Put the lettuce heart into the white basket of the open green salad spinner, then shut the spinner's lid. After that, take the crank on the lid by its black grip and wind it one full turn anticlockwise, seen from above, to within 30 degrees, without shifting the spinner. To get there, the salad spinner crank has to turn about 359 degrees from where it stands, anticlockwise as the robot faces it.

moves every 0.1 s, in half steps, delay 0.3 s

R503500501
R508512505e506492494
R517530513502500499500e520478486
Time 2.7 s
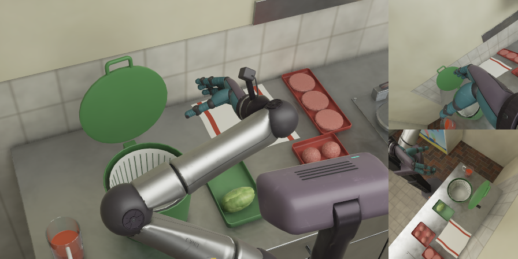C548 R505735486411543515522512597096t515488623i521606624m504606625r487607622l472604602e473731407

R531556524505500497500e528468492
R544580534506500494500
R552598541508500493500
R556610546507500491500
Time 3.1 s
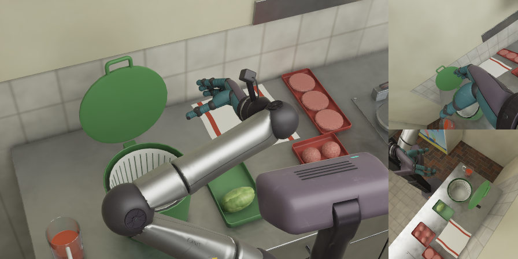C548 R507740488411543516522511597096t515488623i521606624m504606625r487607622l472604602e475728406

R556614546508500490500e554460559
R556614543508502490500e562462565
R554616540509502492500e569464573
R555616537509502492500e577468582
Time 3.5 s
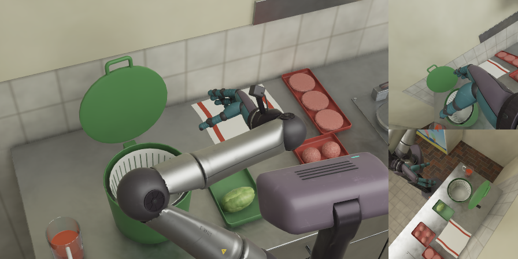C548 R515757496413546517522505597096t515488623i521606624m504606625r487607622l472604602e483721413

R555616537508500490500e577482598
R554616535508500490500e567504619
R553618534508500490500e552530634
R550620533508502490500e543554645
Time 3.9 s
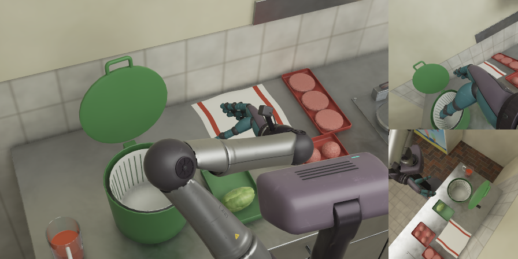C548 R524777502415549519522499598096t515488623i521606624m504606625r487607622l472604602e496715426

R551622530508502490500e541572646
R550622528509502492500e542586640
R549622524509500492500e545596629
R548622522509500492500e549602617
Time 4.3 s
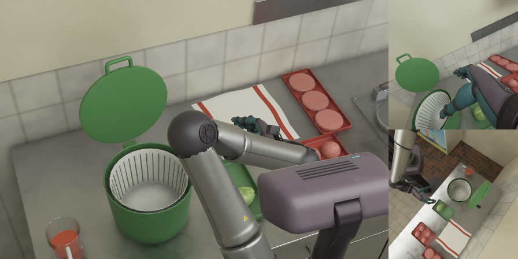C548 R533797509418552522522493597096t515488623i521606624m504606625r487607622l472604602e504722450

R549622520508500490500e551606605
R548624518508500490500e570594589
R547624516510502489500e584582573
R546624514511502491500e602570560
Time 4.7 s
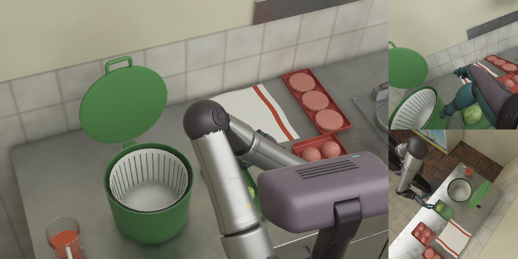C548 R541818513420555524521487597096t515488623i521606624m504606625r487607622l472604602e513739471

R545624513511502491500e599576552
R543624509509500492500e601580544
R542622508508500490500e585588537
R538616505508500490500e588584526
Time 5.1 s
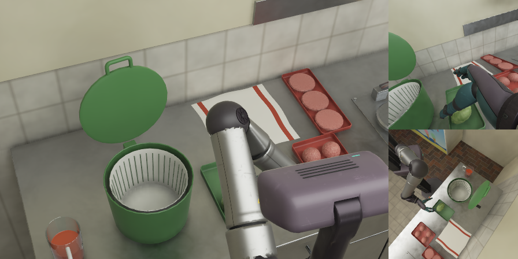C548 R549840516423557528520480596096t515488623i521606624m504606625r487607622l472604602e528753483

R533600504507500491500e576572518
R526578501506500494500e560558511
R516550500
hold
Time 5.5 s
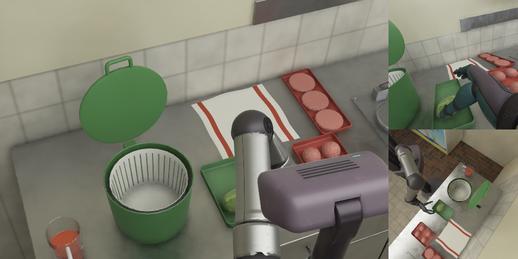C548 R555860518425559530519475595096t515488623i521606624m504606625r487607622l472604602e543767488

hold
hold
hold
hold
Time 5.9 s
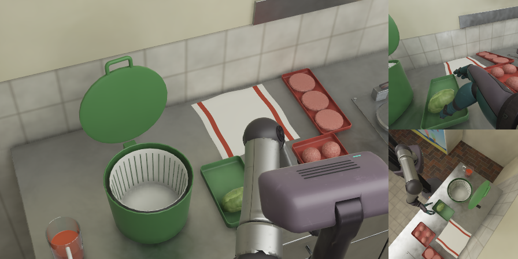C548 R558866518426560531518473595096t515488623i521606624m504606625r487607622l472604602e547772489

R501498497
hold
R500498496
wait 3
R485514507502496499500
R467532515503492501500
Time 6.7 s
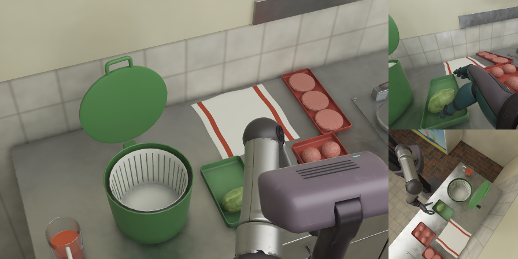C548 R558866518426560531518473595096t515488623i521606624m504606625r487607622l472604602e547772489

R447554525501488502500
R439564527501486502500
R441568526501488502500
R449564519
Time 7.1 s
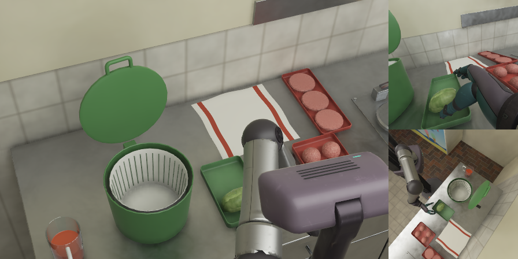C548 R553871520425560529515472595096t515488623i521606624m504606625r487607622l472604602e546776490

R462556514500496500500
R472544508
R483528503
hold
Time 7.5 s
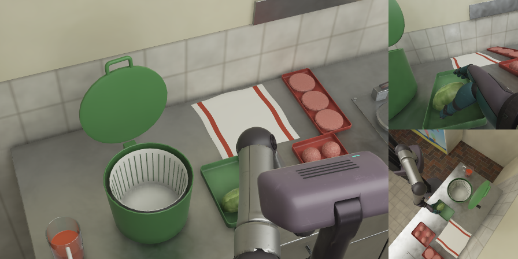C548 R544882524423559525510472596096t515488623i521606624m504606625r487607622l472604602e544784491

hold
hold
hold
Rt500511501i500489501m500488500r500488500l500491504
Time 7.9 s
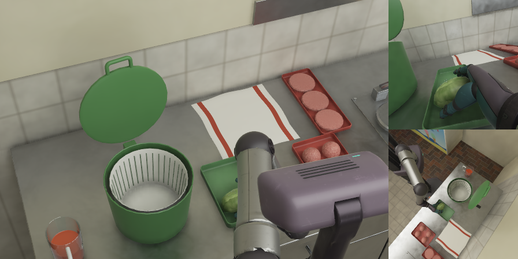C548 R542885525423559525509472596096t515488623i521606624m504606625r487607622l472604602e543787491

hold
Rt500514501i500487500m500488500r500489500l500493503
Rt500512500i500489500m500488500r500489500l501493503
Rt500512500i500488500m500488500r500488500l501482503
Rt500512500i500488500m500488500r500488500l500481502
Rt500498500i500488500m500501500r500488500
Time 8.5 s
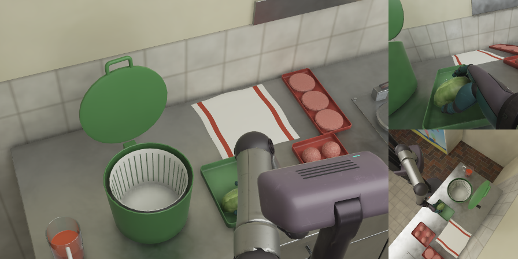C548 R542885525423559525509472596076t515501625i521592625m504593625r488594622l472595606e543787491

Rt500503500i500499500m500499500r500500499l500501500
Rt500513500i500499500m500498500r500500499
Rt501523498i500497499m500495499r500499500
R499486498t501522498i500493499m500494499r500498500
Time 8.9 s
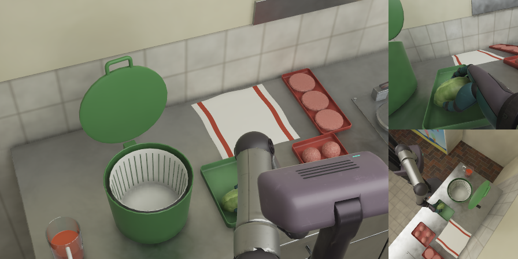C548 R542885525423559525509472596062t515505624i521578626m504586626r487581622l472576609e543787491

R500464500t500521498i500489499m500491499l500499500e488472500
R500432500i500488499m500490499r501497500l500498500e485444498
R501402497e477416493
R501378497t500521497r501497500e477394486
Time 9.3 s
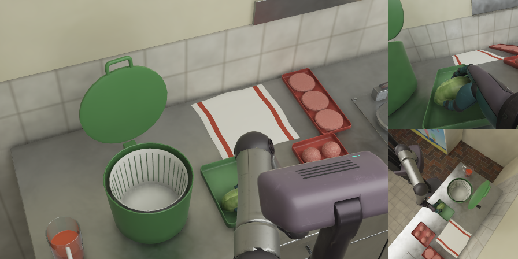C548 R542885525423559525509472596058t516510625i521581625m504586625r487583622l473580609e543785491

R501364497e471384478
R496360498
R491362496
R479364496499498498500
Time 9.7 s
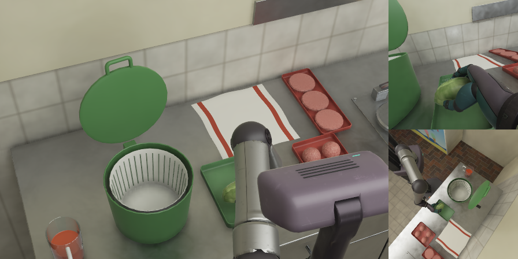C548 R542869525423559525510472596056t516511625i521578625m503584626r488582622l472579609e538769489

R464368494497496495500
R440378494493494492500
R418392491491494489500e416384410
R398414489489494486500
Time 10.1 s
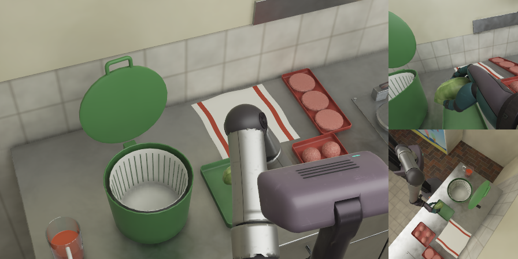C548 R540845525424560524509473596055t516511624i521578625m503584626r488582622l472579609e532748481

R382436487488492484500
R372458486487492482500
R367478484484490481500
R364492484484490481500
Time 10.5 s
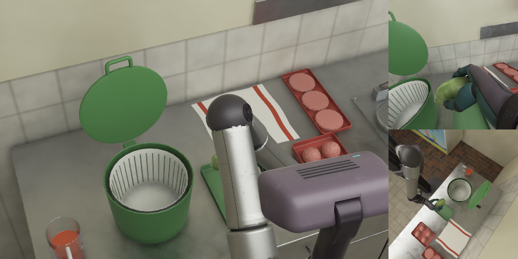C548 R526829523427566518504478597055t516511624i521578625m503584626r488582622l472579609e518730465

R362502485484490481500
R363506486486492480500
R363508486486492480500t499520498i499491499m501493499r500497500
R365508485486492480500
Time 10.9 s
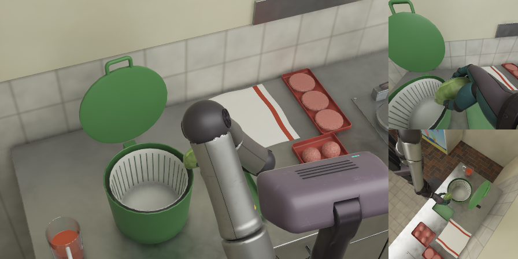C548 R504825521434575508497486599055t516511624i521578625m503584626r488582622l472579609e507721450

R371508487487492482500
R388506488488494484500
R413504491492494486500
R443502494495496491500
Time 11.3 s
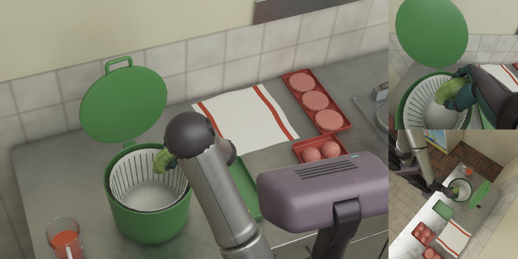C548 R481828518443582498491496599055t515511625i521579625m504584626r487582622l472579609e500719440

R472500496
hold
hold
hold
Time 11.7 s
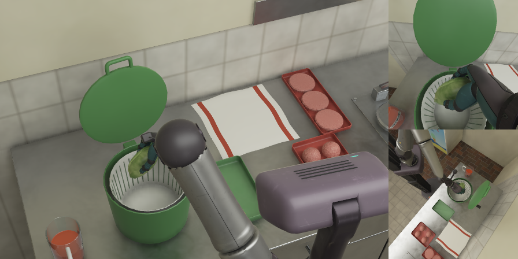C548 R467829516449586492487502599055t515511625i521579625m504584626r487582622l472579609e497719437

R502498499
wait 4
R503520501495498496500
R503544501493498492500
R501578502487494487500
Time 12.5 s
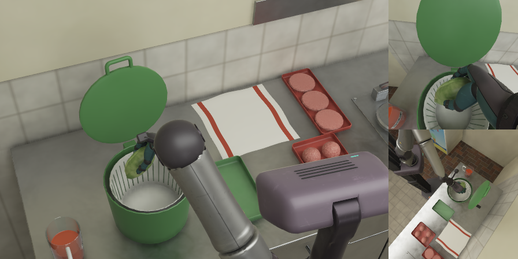C548 R466829516449586492487502599055t515511625i521579625m504584626r487582622l472579609e497719437

R498600501485494483500
R499614503485492483500
R501618502486494485500
R501618502488496488500
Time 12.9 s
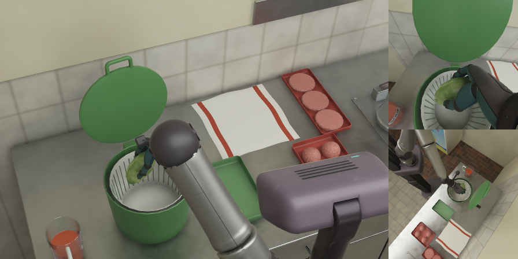C548 R466840517455588485485509598055t515511625i521579625m504584626r487582622l472579609e493725442

R502614499492496491500
R502606499
R502594499498498497500
R502574499
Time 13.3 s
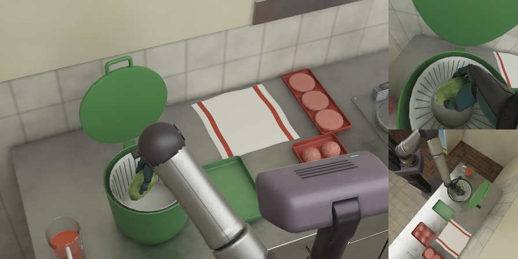C548 R466860517463590477483517597055t515511625i521579625m504584626r487582622l472579609e486738452

R502554499
R502538496
R502528496
R501516497
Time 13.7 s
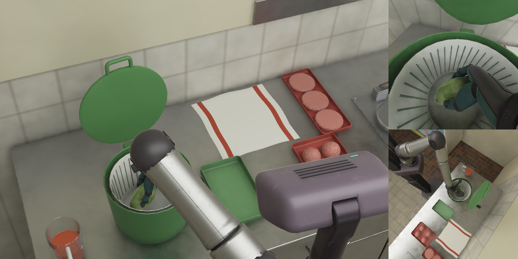C548 R466874517464590476482519597055t515511625i521579625m504584626r487582622l472579609e481749457

R502508499
hold
hold
hold
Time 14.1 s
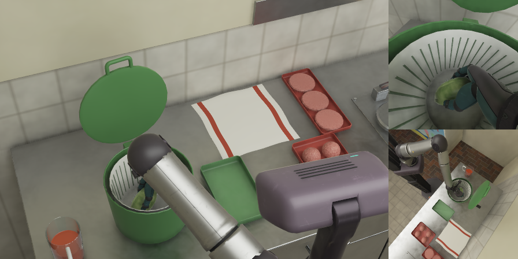C548 R466878517464590476482519597055t515511625i521579625m504584626r487582622l472579609e480753458

Rt499515498i500493499m500494499
Rt500505500i500498500m500498500r500499500
Rt500499500i500501500m500501500r500501500l500501500
Rt500497500i500503500m500503500r500504500l500504500
Rt500496500i500505500m500505500r500506500l500506500
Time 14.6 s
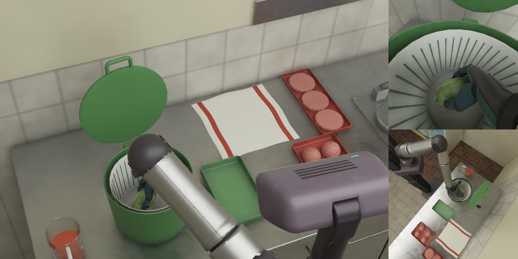C548 R466878517464590476482519597056t515510625i521579625m504584626r487582622l472579609e480753458

Rt500485499i500520499m500517499r500515500l500518496
Rt500484500i500519500m500514500r500514500l500518495
Rt500489500i500513500r500511499
hold
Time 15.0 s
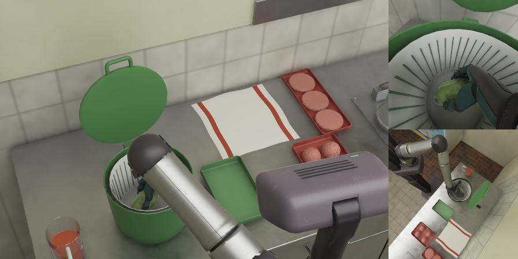C548 R466878517464590476482519597071t515504625i521587626m504592626r487590622l472587609e480753458

Rt500501500
R502494499
R502474499
R502448499
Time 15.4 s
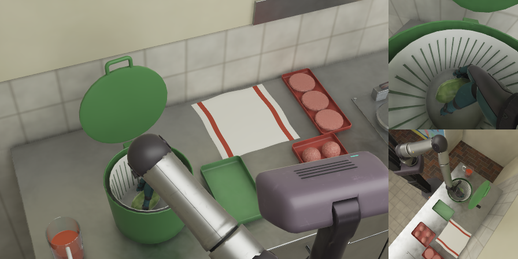C548 R466878517464590476482519597093t515493625i521600626m504601626r487601621l472600604e480753458

R502412499
R501386497
R502368499
R502362499
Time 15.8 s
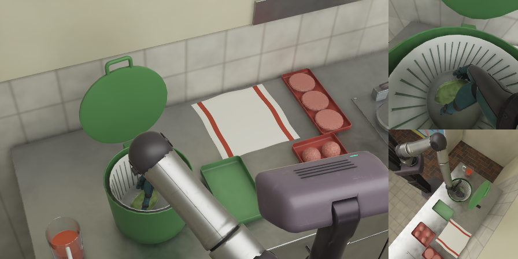C548 R466871517464590476482518597092t515493624i521600626m504601626r487601621l472600604e482747456

R504360502504498502500
R507360508508496505500e546420440
R509362515515494510500e547430446
R512364523521490515500e551438453
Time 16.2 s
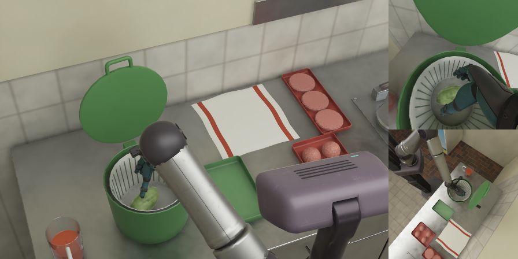C548 R466849517464590477482518597092t515493624i521600626m504601626r487601621l472600604e490730447

R512370532527486521500
R516376539532484523500
R517382541536484525500
R516386542537484527500
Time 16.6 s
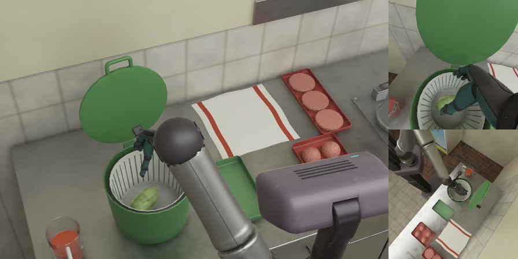C548 R467826521458590485477506597092t515493624i521600626m504601626r487601621l472600604e499718439

R517390541537484527500
R517390544537484527500
R518388545537484527500
R516386546537484527500
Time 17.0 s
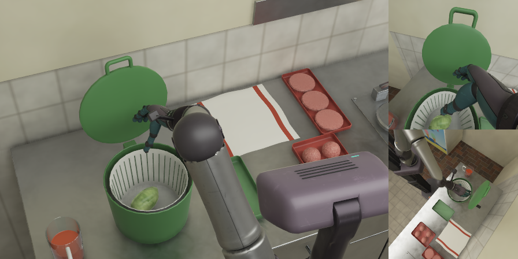C548 R469806529446584498468482593092t515493624i521600626m504601626r487601621l472600604e508713437

R509380550536484525500
R503378552534484526500
R494382552531486524500
R490390550526488520500
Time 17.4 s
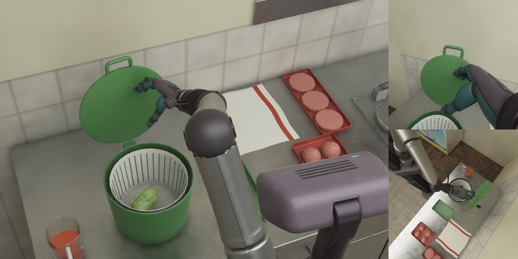C548 R471787537434574510464457583092t515493624i521600626m504601626r487601621l472600604e513712439

R488408542520492514500
R488432531513494511500e495510515
R493460516
R497480507505498504500
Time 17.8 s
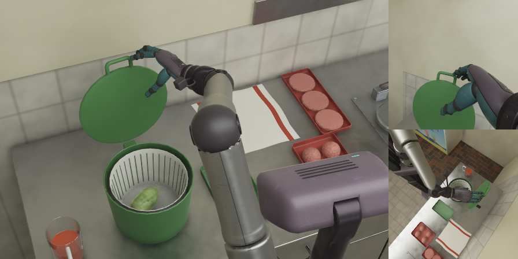C548 R469768546425564516464441572092t515493624i521600626m504601626r487601621l472600604e515713442

R500492500
hold
hold
hold
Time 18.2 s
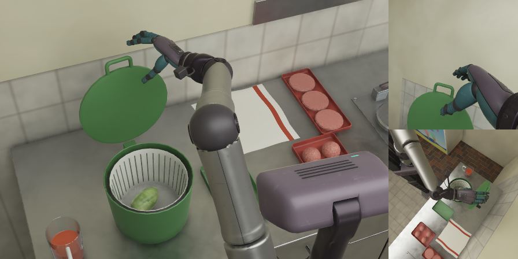C548 R467763549423562516465437569092t515493624i521600626m504601626r487601621l472600604e514714444

hold
R502498496
hold
R504498495
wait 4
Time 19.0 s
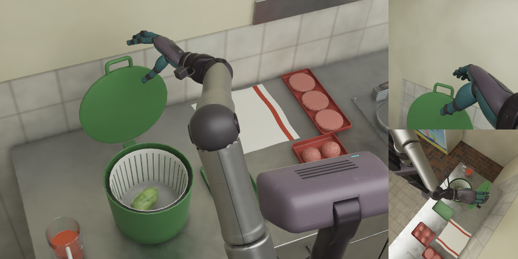C548 R468763549423561517465437569092t515493624i521600626m504601626r487601621l472600604e514714443

Rt500499500i501501500r500498501
Rt500498500i501503500m501501500r500479499l501492503
Rt500496499i502504499m502504500r501450483l504465504
Rt500496499i502504499m502505500r502444457l507442484
Rr502464449l506449457
Rl504475456
Rl500497472
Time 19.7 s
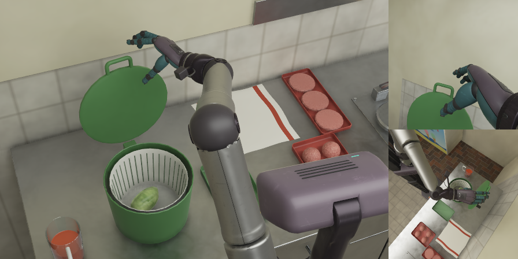C548 R468763549423561517465437569096t515490624i522603625m505603626r488563613l474576610e514714443

Rr501501496l500501492
R499498498t500505501i500492501m500495499r501500498l500501496
R488504507t500511501i500486501m500489499
R475512517t500514501i500486501m500489500
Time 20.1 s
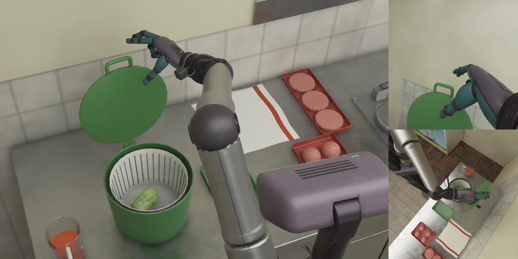C548 R468763549423561517465437569096t515488623i524606624m506606626r489540568l479538562e514714443

R466518525t500512500i500489500m500487500
R463522524t500512500i500489500m500488500
R466518521t500512500i500489500m500488500
R470518513t500513500i500489500m500488500
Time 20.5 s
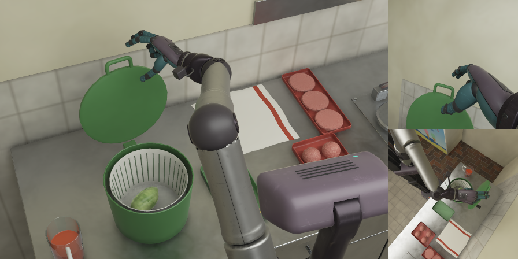C548 R465764551423561517465437569078t515501624i523591626m506595625r490540566l478539560e512716446

R476516510t500511500i500494500m500488500
R480514505t500503500i500495500m500495500
R481512504t500502500i500496500m500496500
R486512497t500502500i500498500
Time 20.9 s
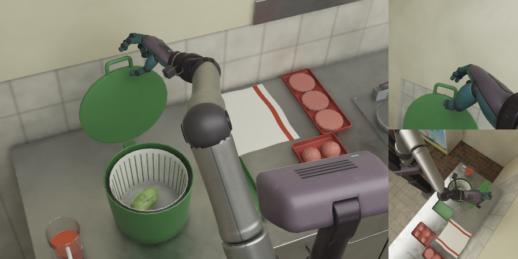C548 R459768554423561516465437569048t515515624i523578626m506579625r490540566l479539560e510719449

R501506478t501516497i499492498m500492498r500501498l500501498
R518502452t500505499i500497499m500498499r500501500l500500499
R537502422504502500500t500498500i500501500m500501500
R550508397504502500500r500500501l501500501
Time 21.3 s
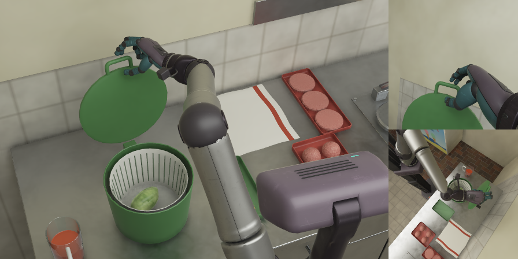C548 R456770555423561517465437569039t515520624i523573626m506573625r490540566l478539560e509720450

R557518382507502500500i501501501
R557528377
R556540380504500500500i500498500
R556550383504502500500i500497499
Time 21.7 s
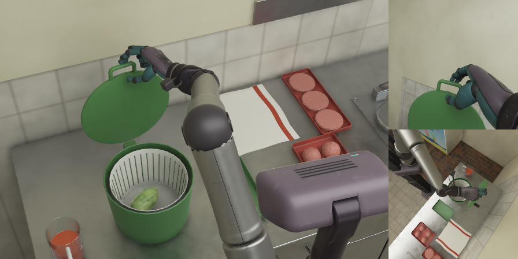C548 R462771543423561519466436569037t515521624i523575625m506573625r490541566l479539559e513713440

R556560387506502499500i500497499
R555568390
R552576396504500500500
R549586403504500500500i499500500
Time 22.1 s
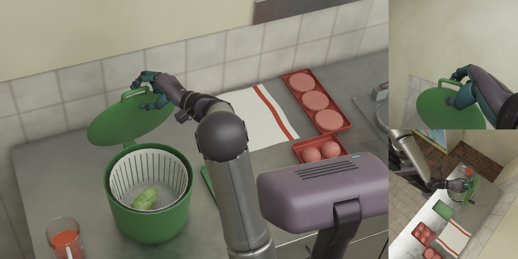C548 R471778523423560522467433567038t515521624i524573625m506573625r490541566l479539560e519707430

R544594410505502501500
R541602417506502499500
R536610425504502500500
R534616433504502500500t500501500
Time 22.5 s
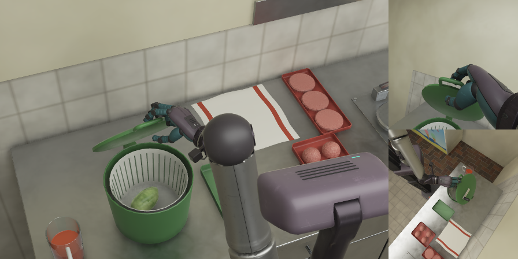C548 R480791506423559525468431565037t515520624i524572625m506573625r490541566l479539560e519708432

R531622442505500501500
R527626449507500500500e467634651
R522628459t500502500e506642650
R517624466504502500500e534642634
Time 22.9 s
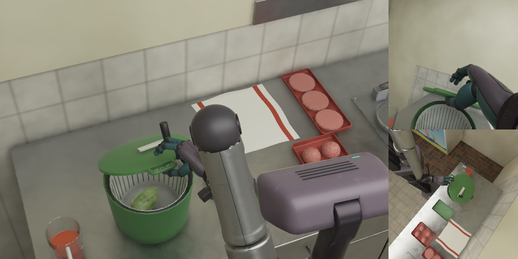C548 R486809493424559528469429563038t515520624i523572625m506573625r490541566l479539560e511720451

R512608477504502502500e549626608
R509588483503502501500e544606576
R505562490503502501500t501501500e532576549
R503542493
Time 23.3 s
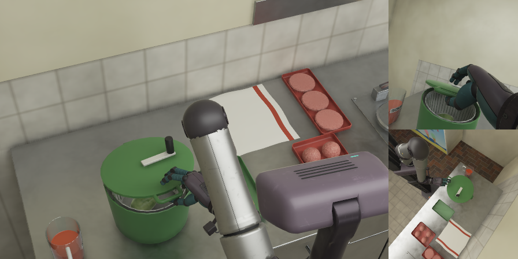C548 R489830487424558531469427561037t515521624i523572625m506573625r490541566l479539560e514744475

R501526495
R501516497
R501510497
R501508497
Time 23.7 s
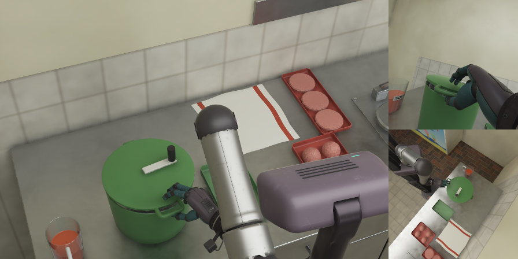C548 R490841485424557533470426560037t515521624i523572625m506573625r490541566l479539560e518755482

R501508497
R501508497
hold
hold
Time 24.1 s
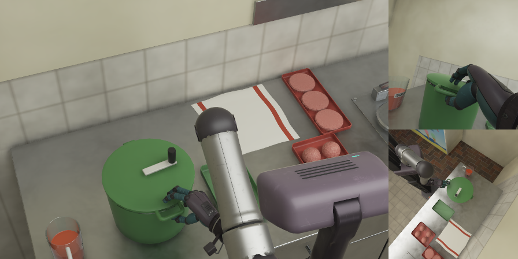C548 R490844485424557532470426560037t515521624i523572625m506573625r490541566l479539560e517757482

hold
R507498489t500493500i500507500m500506500e519500505
R513494478496500500500t500490500i500510500m500509500e539494507
R518482475489500502500e542474500
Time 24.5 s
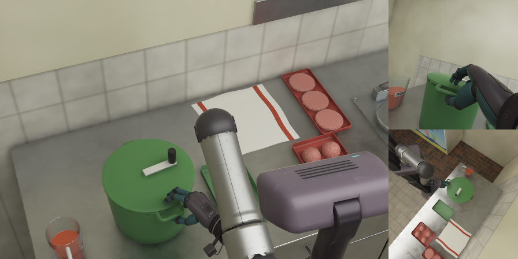C548 R490844485424557532470426560036t515521624i523572625m506573625r490541566l479539560e517758483

R520464483482500501500
R519444508473500502500
R515428533464500503500
R513424557459502501500
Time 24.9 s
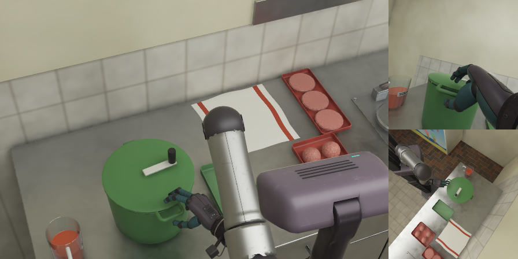C548 R492842482424558530471429564055t515512624i523582625m506582625r490541566l479539560e523754483

R514430571457502502500
R517446583454502502500
R519460589455502503500
R521474597454502502500
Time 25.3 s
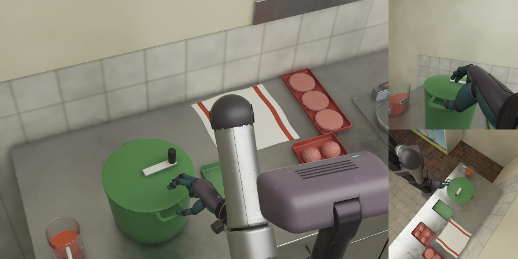C548 R494831489424562516471444578056t515512624i523582625m506582625r490541566l479539560e526731469

R521482602456504501500
R521486604456504501500
R521488604457504502500
R520490600457502502500
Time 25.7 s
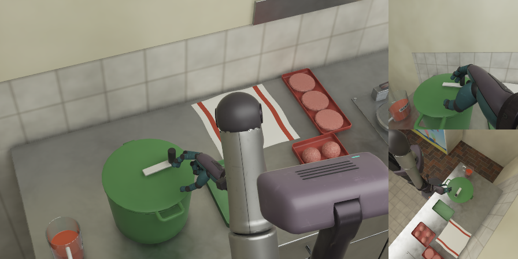C548 R497826505423563500473467590056t515512624i523582625m506582625r490541566l479539560e528722460

R521492593460502503500
R516494574468502501500
R511494554477502500500
R506496529487502501500
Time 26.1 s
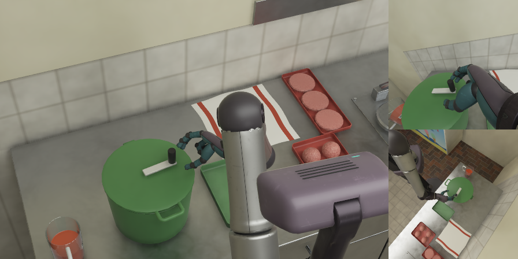C548 R500824521422560485474490596056t515512624i523582625m506582625r490541566l479539560e529724462

hold
hold
hold
hold
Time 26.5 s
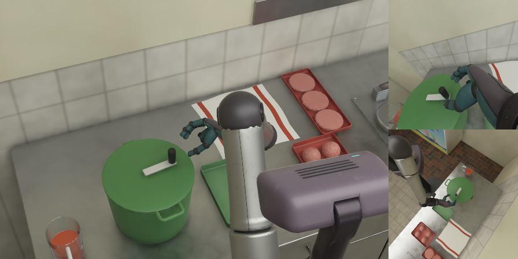C548 R502824529421558479475500597056t515512624i523582625m506582625r490541566l479539560e529726465

hold
R484510493t500506500i500495500m500495500
R468522489
R449538484t500506500i500495500
R440544482t499500500i500499500m500499500
R438544481t500510499i500495500m500496500r500500499l500500499
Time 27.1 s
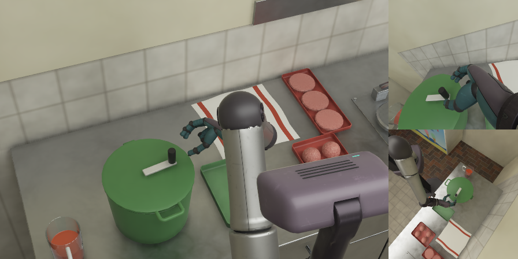C548 R501824528421558479475500597051t515514624i523580625m506579625r490541566l479539560e528727465

R440536482t500502500i500497500m500497500r500499500l499500500
R450526483t501515497i500493499m500493498r500500499l500500499
R461516486t500497500i501500500m500500501r500500501l500500501
R476508491
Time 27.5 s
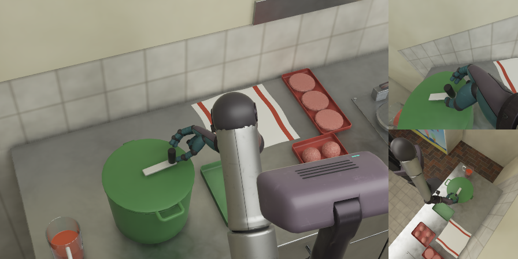C548 R491831526421558479475500597039t515521624i523575625m506575625r490541566l479539559e524730467

Ri500503501
Rt500497501
hold
hold
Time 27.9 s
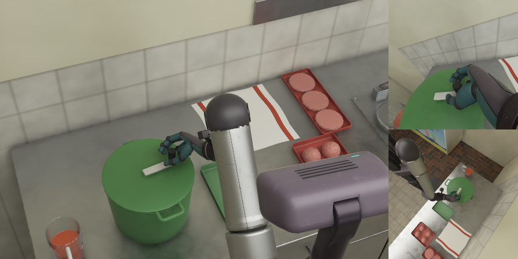C548 R484835524421558479475500597038t515521624i524574625m506574626r490540566l479539560e522731467

Rt500512500i500488500m500487500
Rt500513500
Rt500513500i500487500m500488500
Rt501510497i499494498m500495497r500500499l500500499
Rt500502500i500496500m500497500
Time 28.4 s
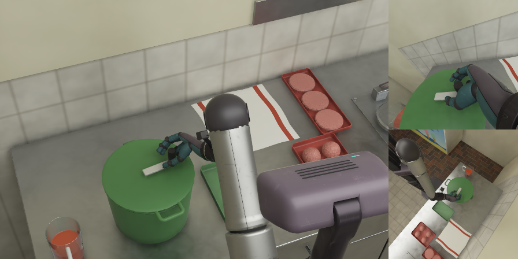C548 R484835524421558479475500597028t515525625i524569626m506568626r490540567l479539560e522731467

Rt501509497i499494498m500494498
Rt502521492i499488496m500488495r500500497l501500497
Rt500503499i500498499m500498499r499500500l501500500
R502498503t499491503i501505502m500505502r500500501
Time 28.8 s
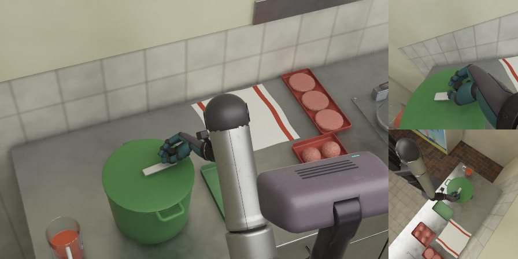C548 R484835524421558479475500597009t516535624i523559625m506559625r490540566l478539559e522731467

R504498514t499488504r500500502l500500502
R497500525t499493502
R483500534
R465498539
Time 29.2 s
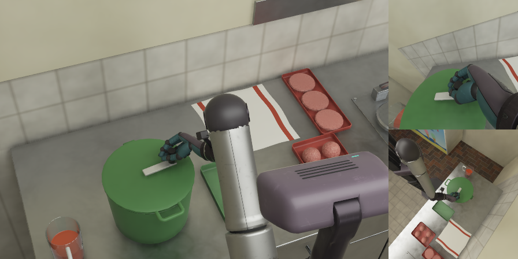C548 R484835525421558479475500597004t516538623i523557625m506557624r490540566l479539559e522731468

R450498541t499502500
R439498539t500502500
R432498531t500503500
R427498518
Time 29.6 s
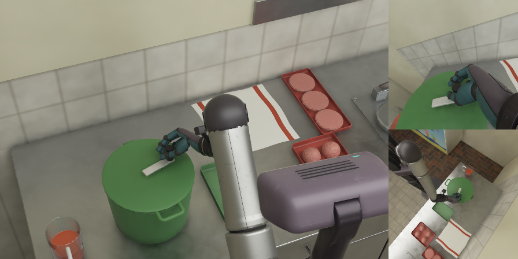C548 R481835531421558479475500597011t515533624i524559625m506559625r490540566l479539560e520733469

R422498507e461508493
R421498493t501503499
R423498481
R428498469
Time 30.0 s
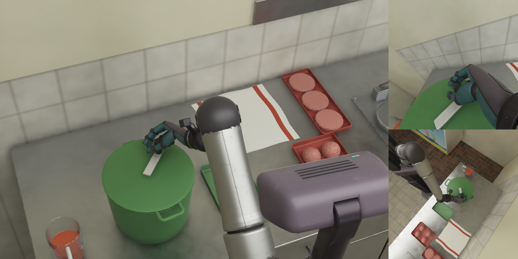C548 R469835536421558479475500597010t515534625i524559625m506559625r490540566l479539560e515736470

R434498456t500499500
R439498445
R449498438
R459498431
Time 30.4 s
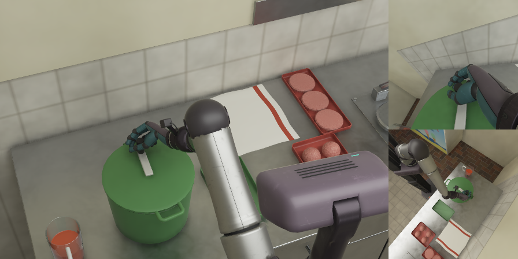C548 R456835533421558479475500597008t515536624i524559625m506559625r490540566l479539560e509735467

R469498425
R482500420r499499500
R494498420
R507498419
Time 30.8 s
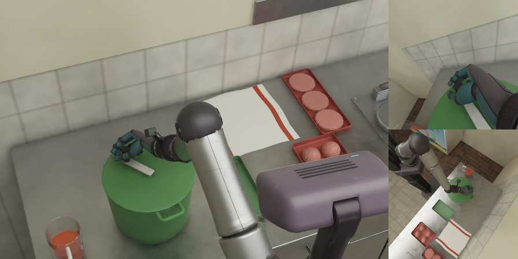C548 R448835523421558479475500597009t515535624i524559625m506559625r490540566l479539560e506732462

R518498421
R529498424
R539500430
R552500439r501500500
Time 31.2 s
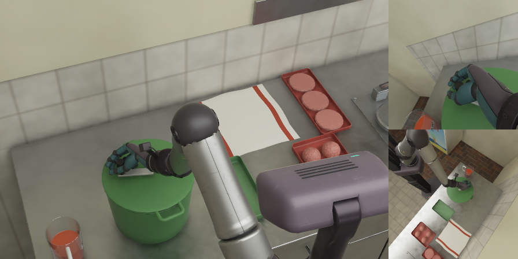C548 R447835510421558480475500597009t515535624i524559625m506559625r489540566l479539560e505728457

R562500449
R571498460
R576498471
R579498483
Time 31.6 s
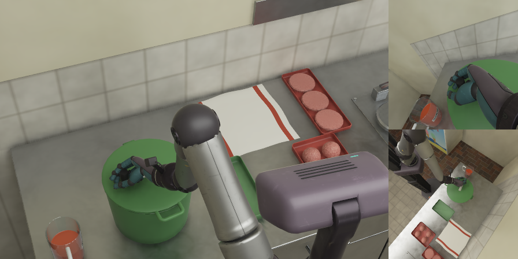C548 R453835499421558480475500597010t515535624i524560626m506559625r490540566l479539560e506724454

R581500496
R581500507i499499499
R580500520
R574500530
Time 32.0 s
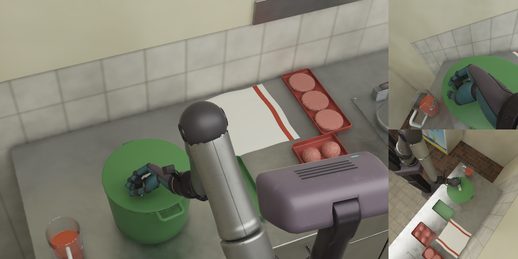C548 R466835494421558480475500597010t515535624i524560626m506559625r490540566l479539560e511723455

R567498542
R560498553i501500501
R550498561
R540500567m501500500
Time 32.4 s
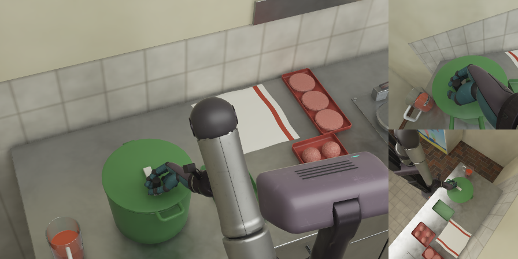C548 R478835498421558479475500597009t515535624i523559625m506560625r490540566l479539560e516724459

R529498571
R515498575m500499500
R502498578t500502500
R494498571
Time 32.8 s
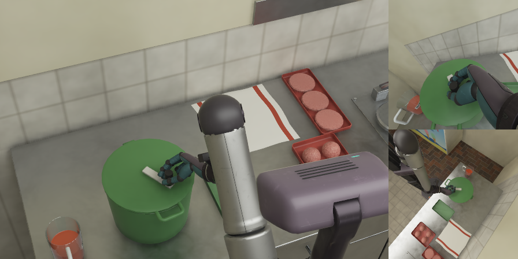C548 R486835508421558479475500597012t515533624i524559626m507560625r490540566l479539560e519727464

R487498559t500503500
R486498539
R491498520502500499500t500503499
hold
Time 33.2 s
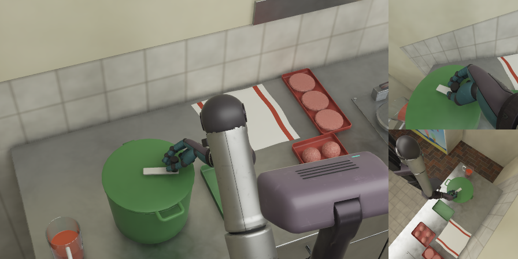C548 R487835521421558479475500597011t515533625i524559626m506559625r490540566l479539560e520731467

hold
hold
hold
hold
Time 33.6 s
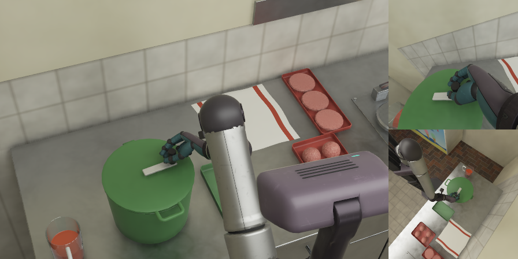C548 R485835525421558479475500597009t515535624i524559626m506559625r490540566l479539560e519732468

hold
hold
hold
hold
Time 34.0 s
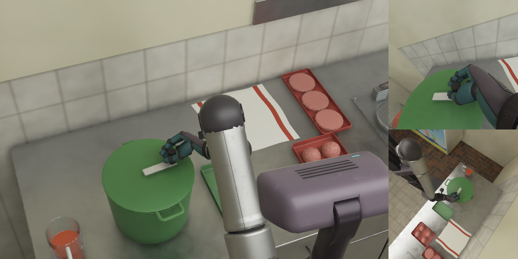C548 R485835525421558480475500597009t515535624i524559626m506559625r490540566l479539560e519732468

Rt501500500
hold
Rt501490501i500510500m500510500
Rt501475500i500520500m500522500
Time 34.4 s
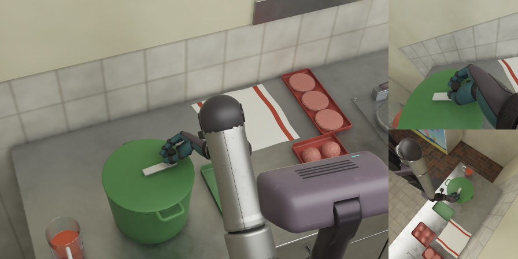C548 R485835525421558480475500597009t515535624i524559626m506559625r490540566l479539560e519732468

Rt500469500i499525501m500528500
Rt499479500i500521500
Rt499490499i500512499
hold
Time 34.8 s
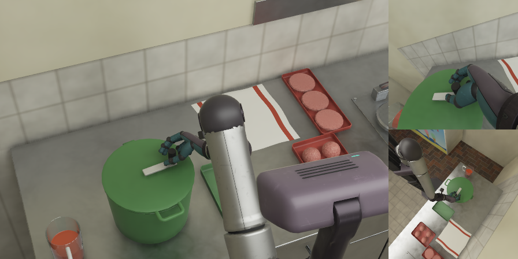C548 R485835525421558479475500597050t516514625i524577626m506579626r490540566l479539560e519732468

Rm500501500
hold
hold
R501496497
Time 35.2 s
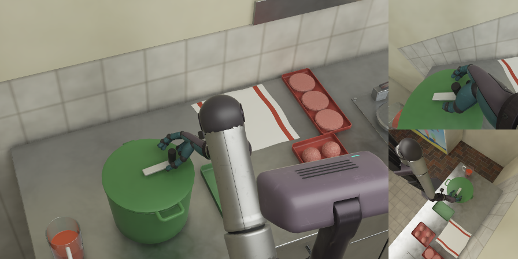C548 R485835525421558479475500597070t515504624i524589625m506589625r490540566l479539560e519732468

R505488497
R512470500
R525450503
R542428508
R561414512
R575410516
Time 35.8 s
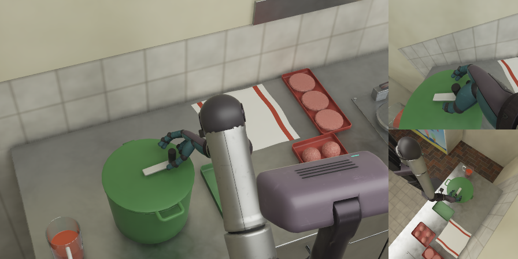C548 R487831526421558479475500597070t515504624i524589625m506589625r490540566l479539560e520729466

R578416516
R567434514
R547454509
R525476503
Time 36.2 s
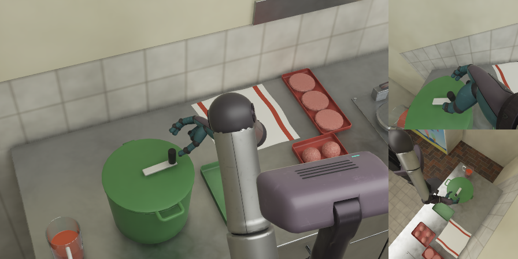C548 R497817528421558480475500597070t515504624i524589625m506589625r490540566l479539560e525722460

R510488501
hold
hold
hold
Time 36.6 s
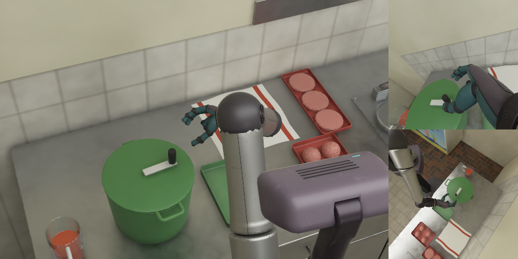C548 R504811530421558479475500597070t515504624i524589625m506589625r490540566l479539560e528721458

hold
hold
hold
hold
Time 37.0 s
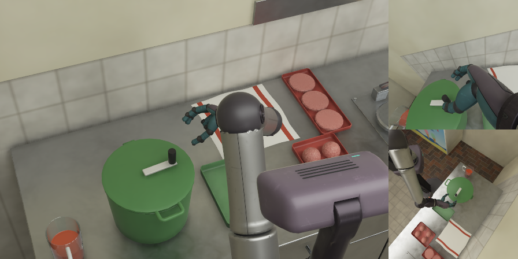C548 R504811530421558479475500597070t515504624i524589625m506589625r490540566l479539560e528721458

hold
hold
hold
hold
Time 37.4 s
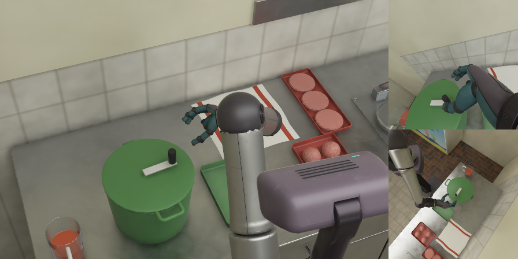C548 R504811530421558479475500597070t515504624i524589625m506589625r490540566l479539560e528721458

done
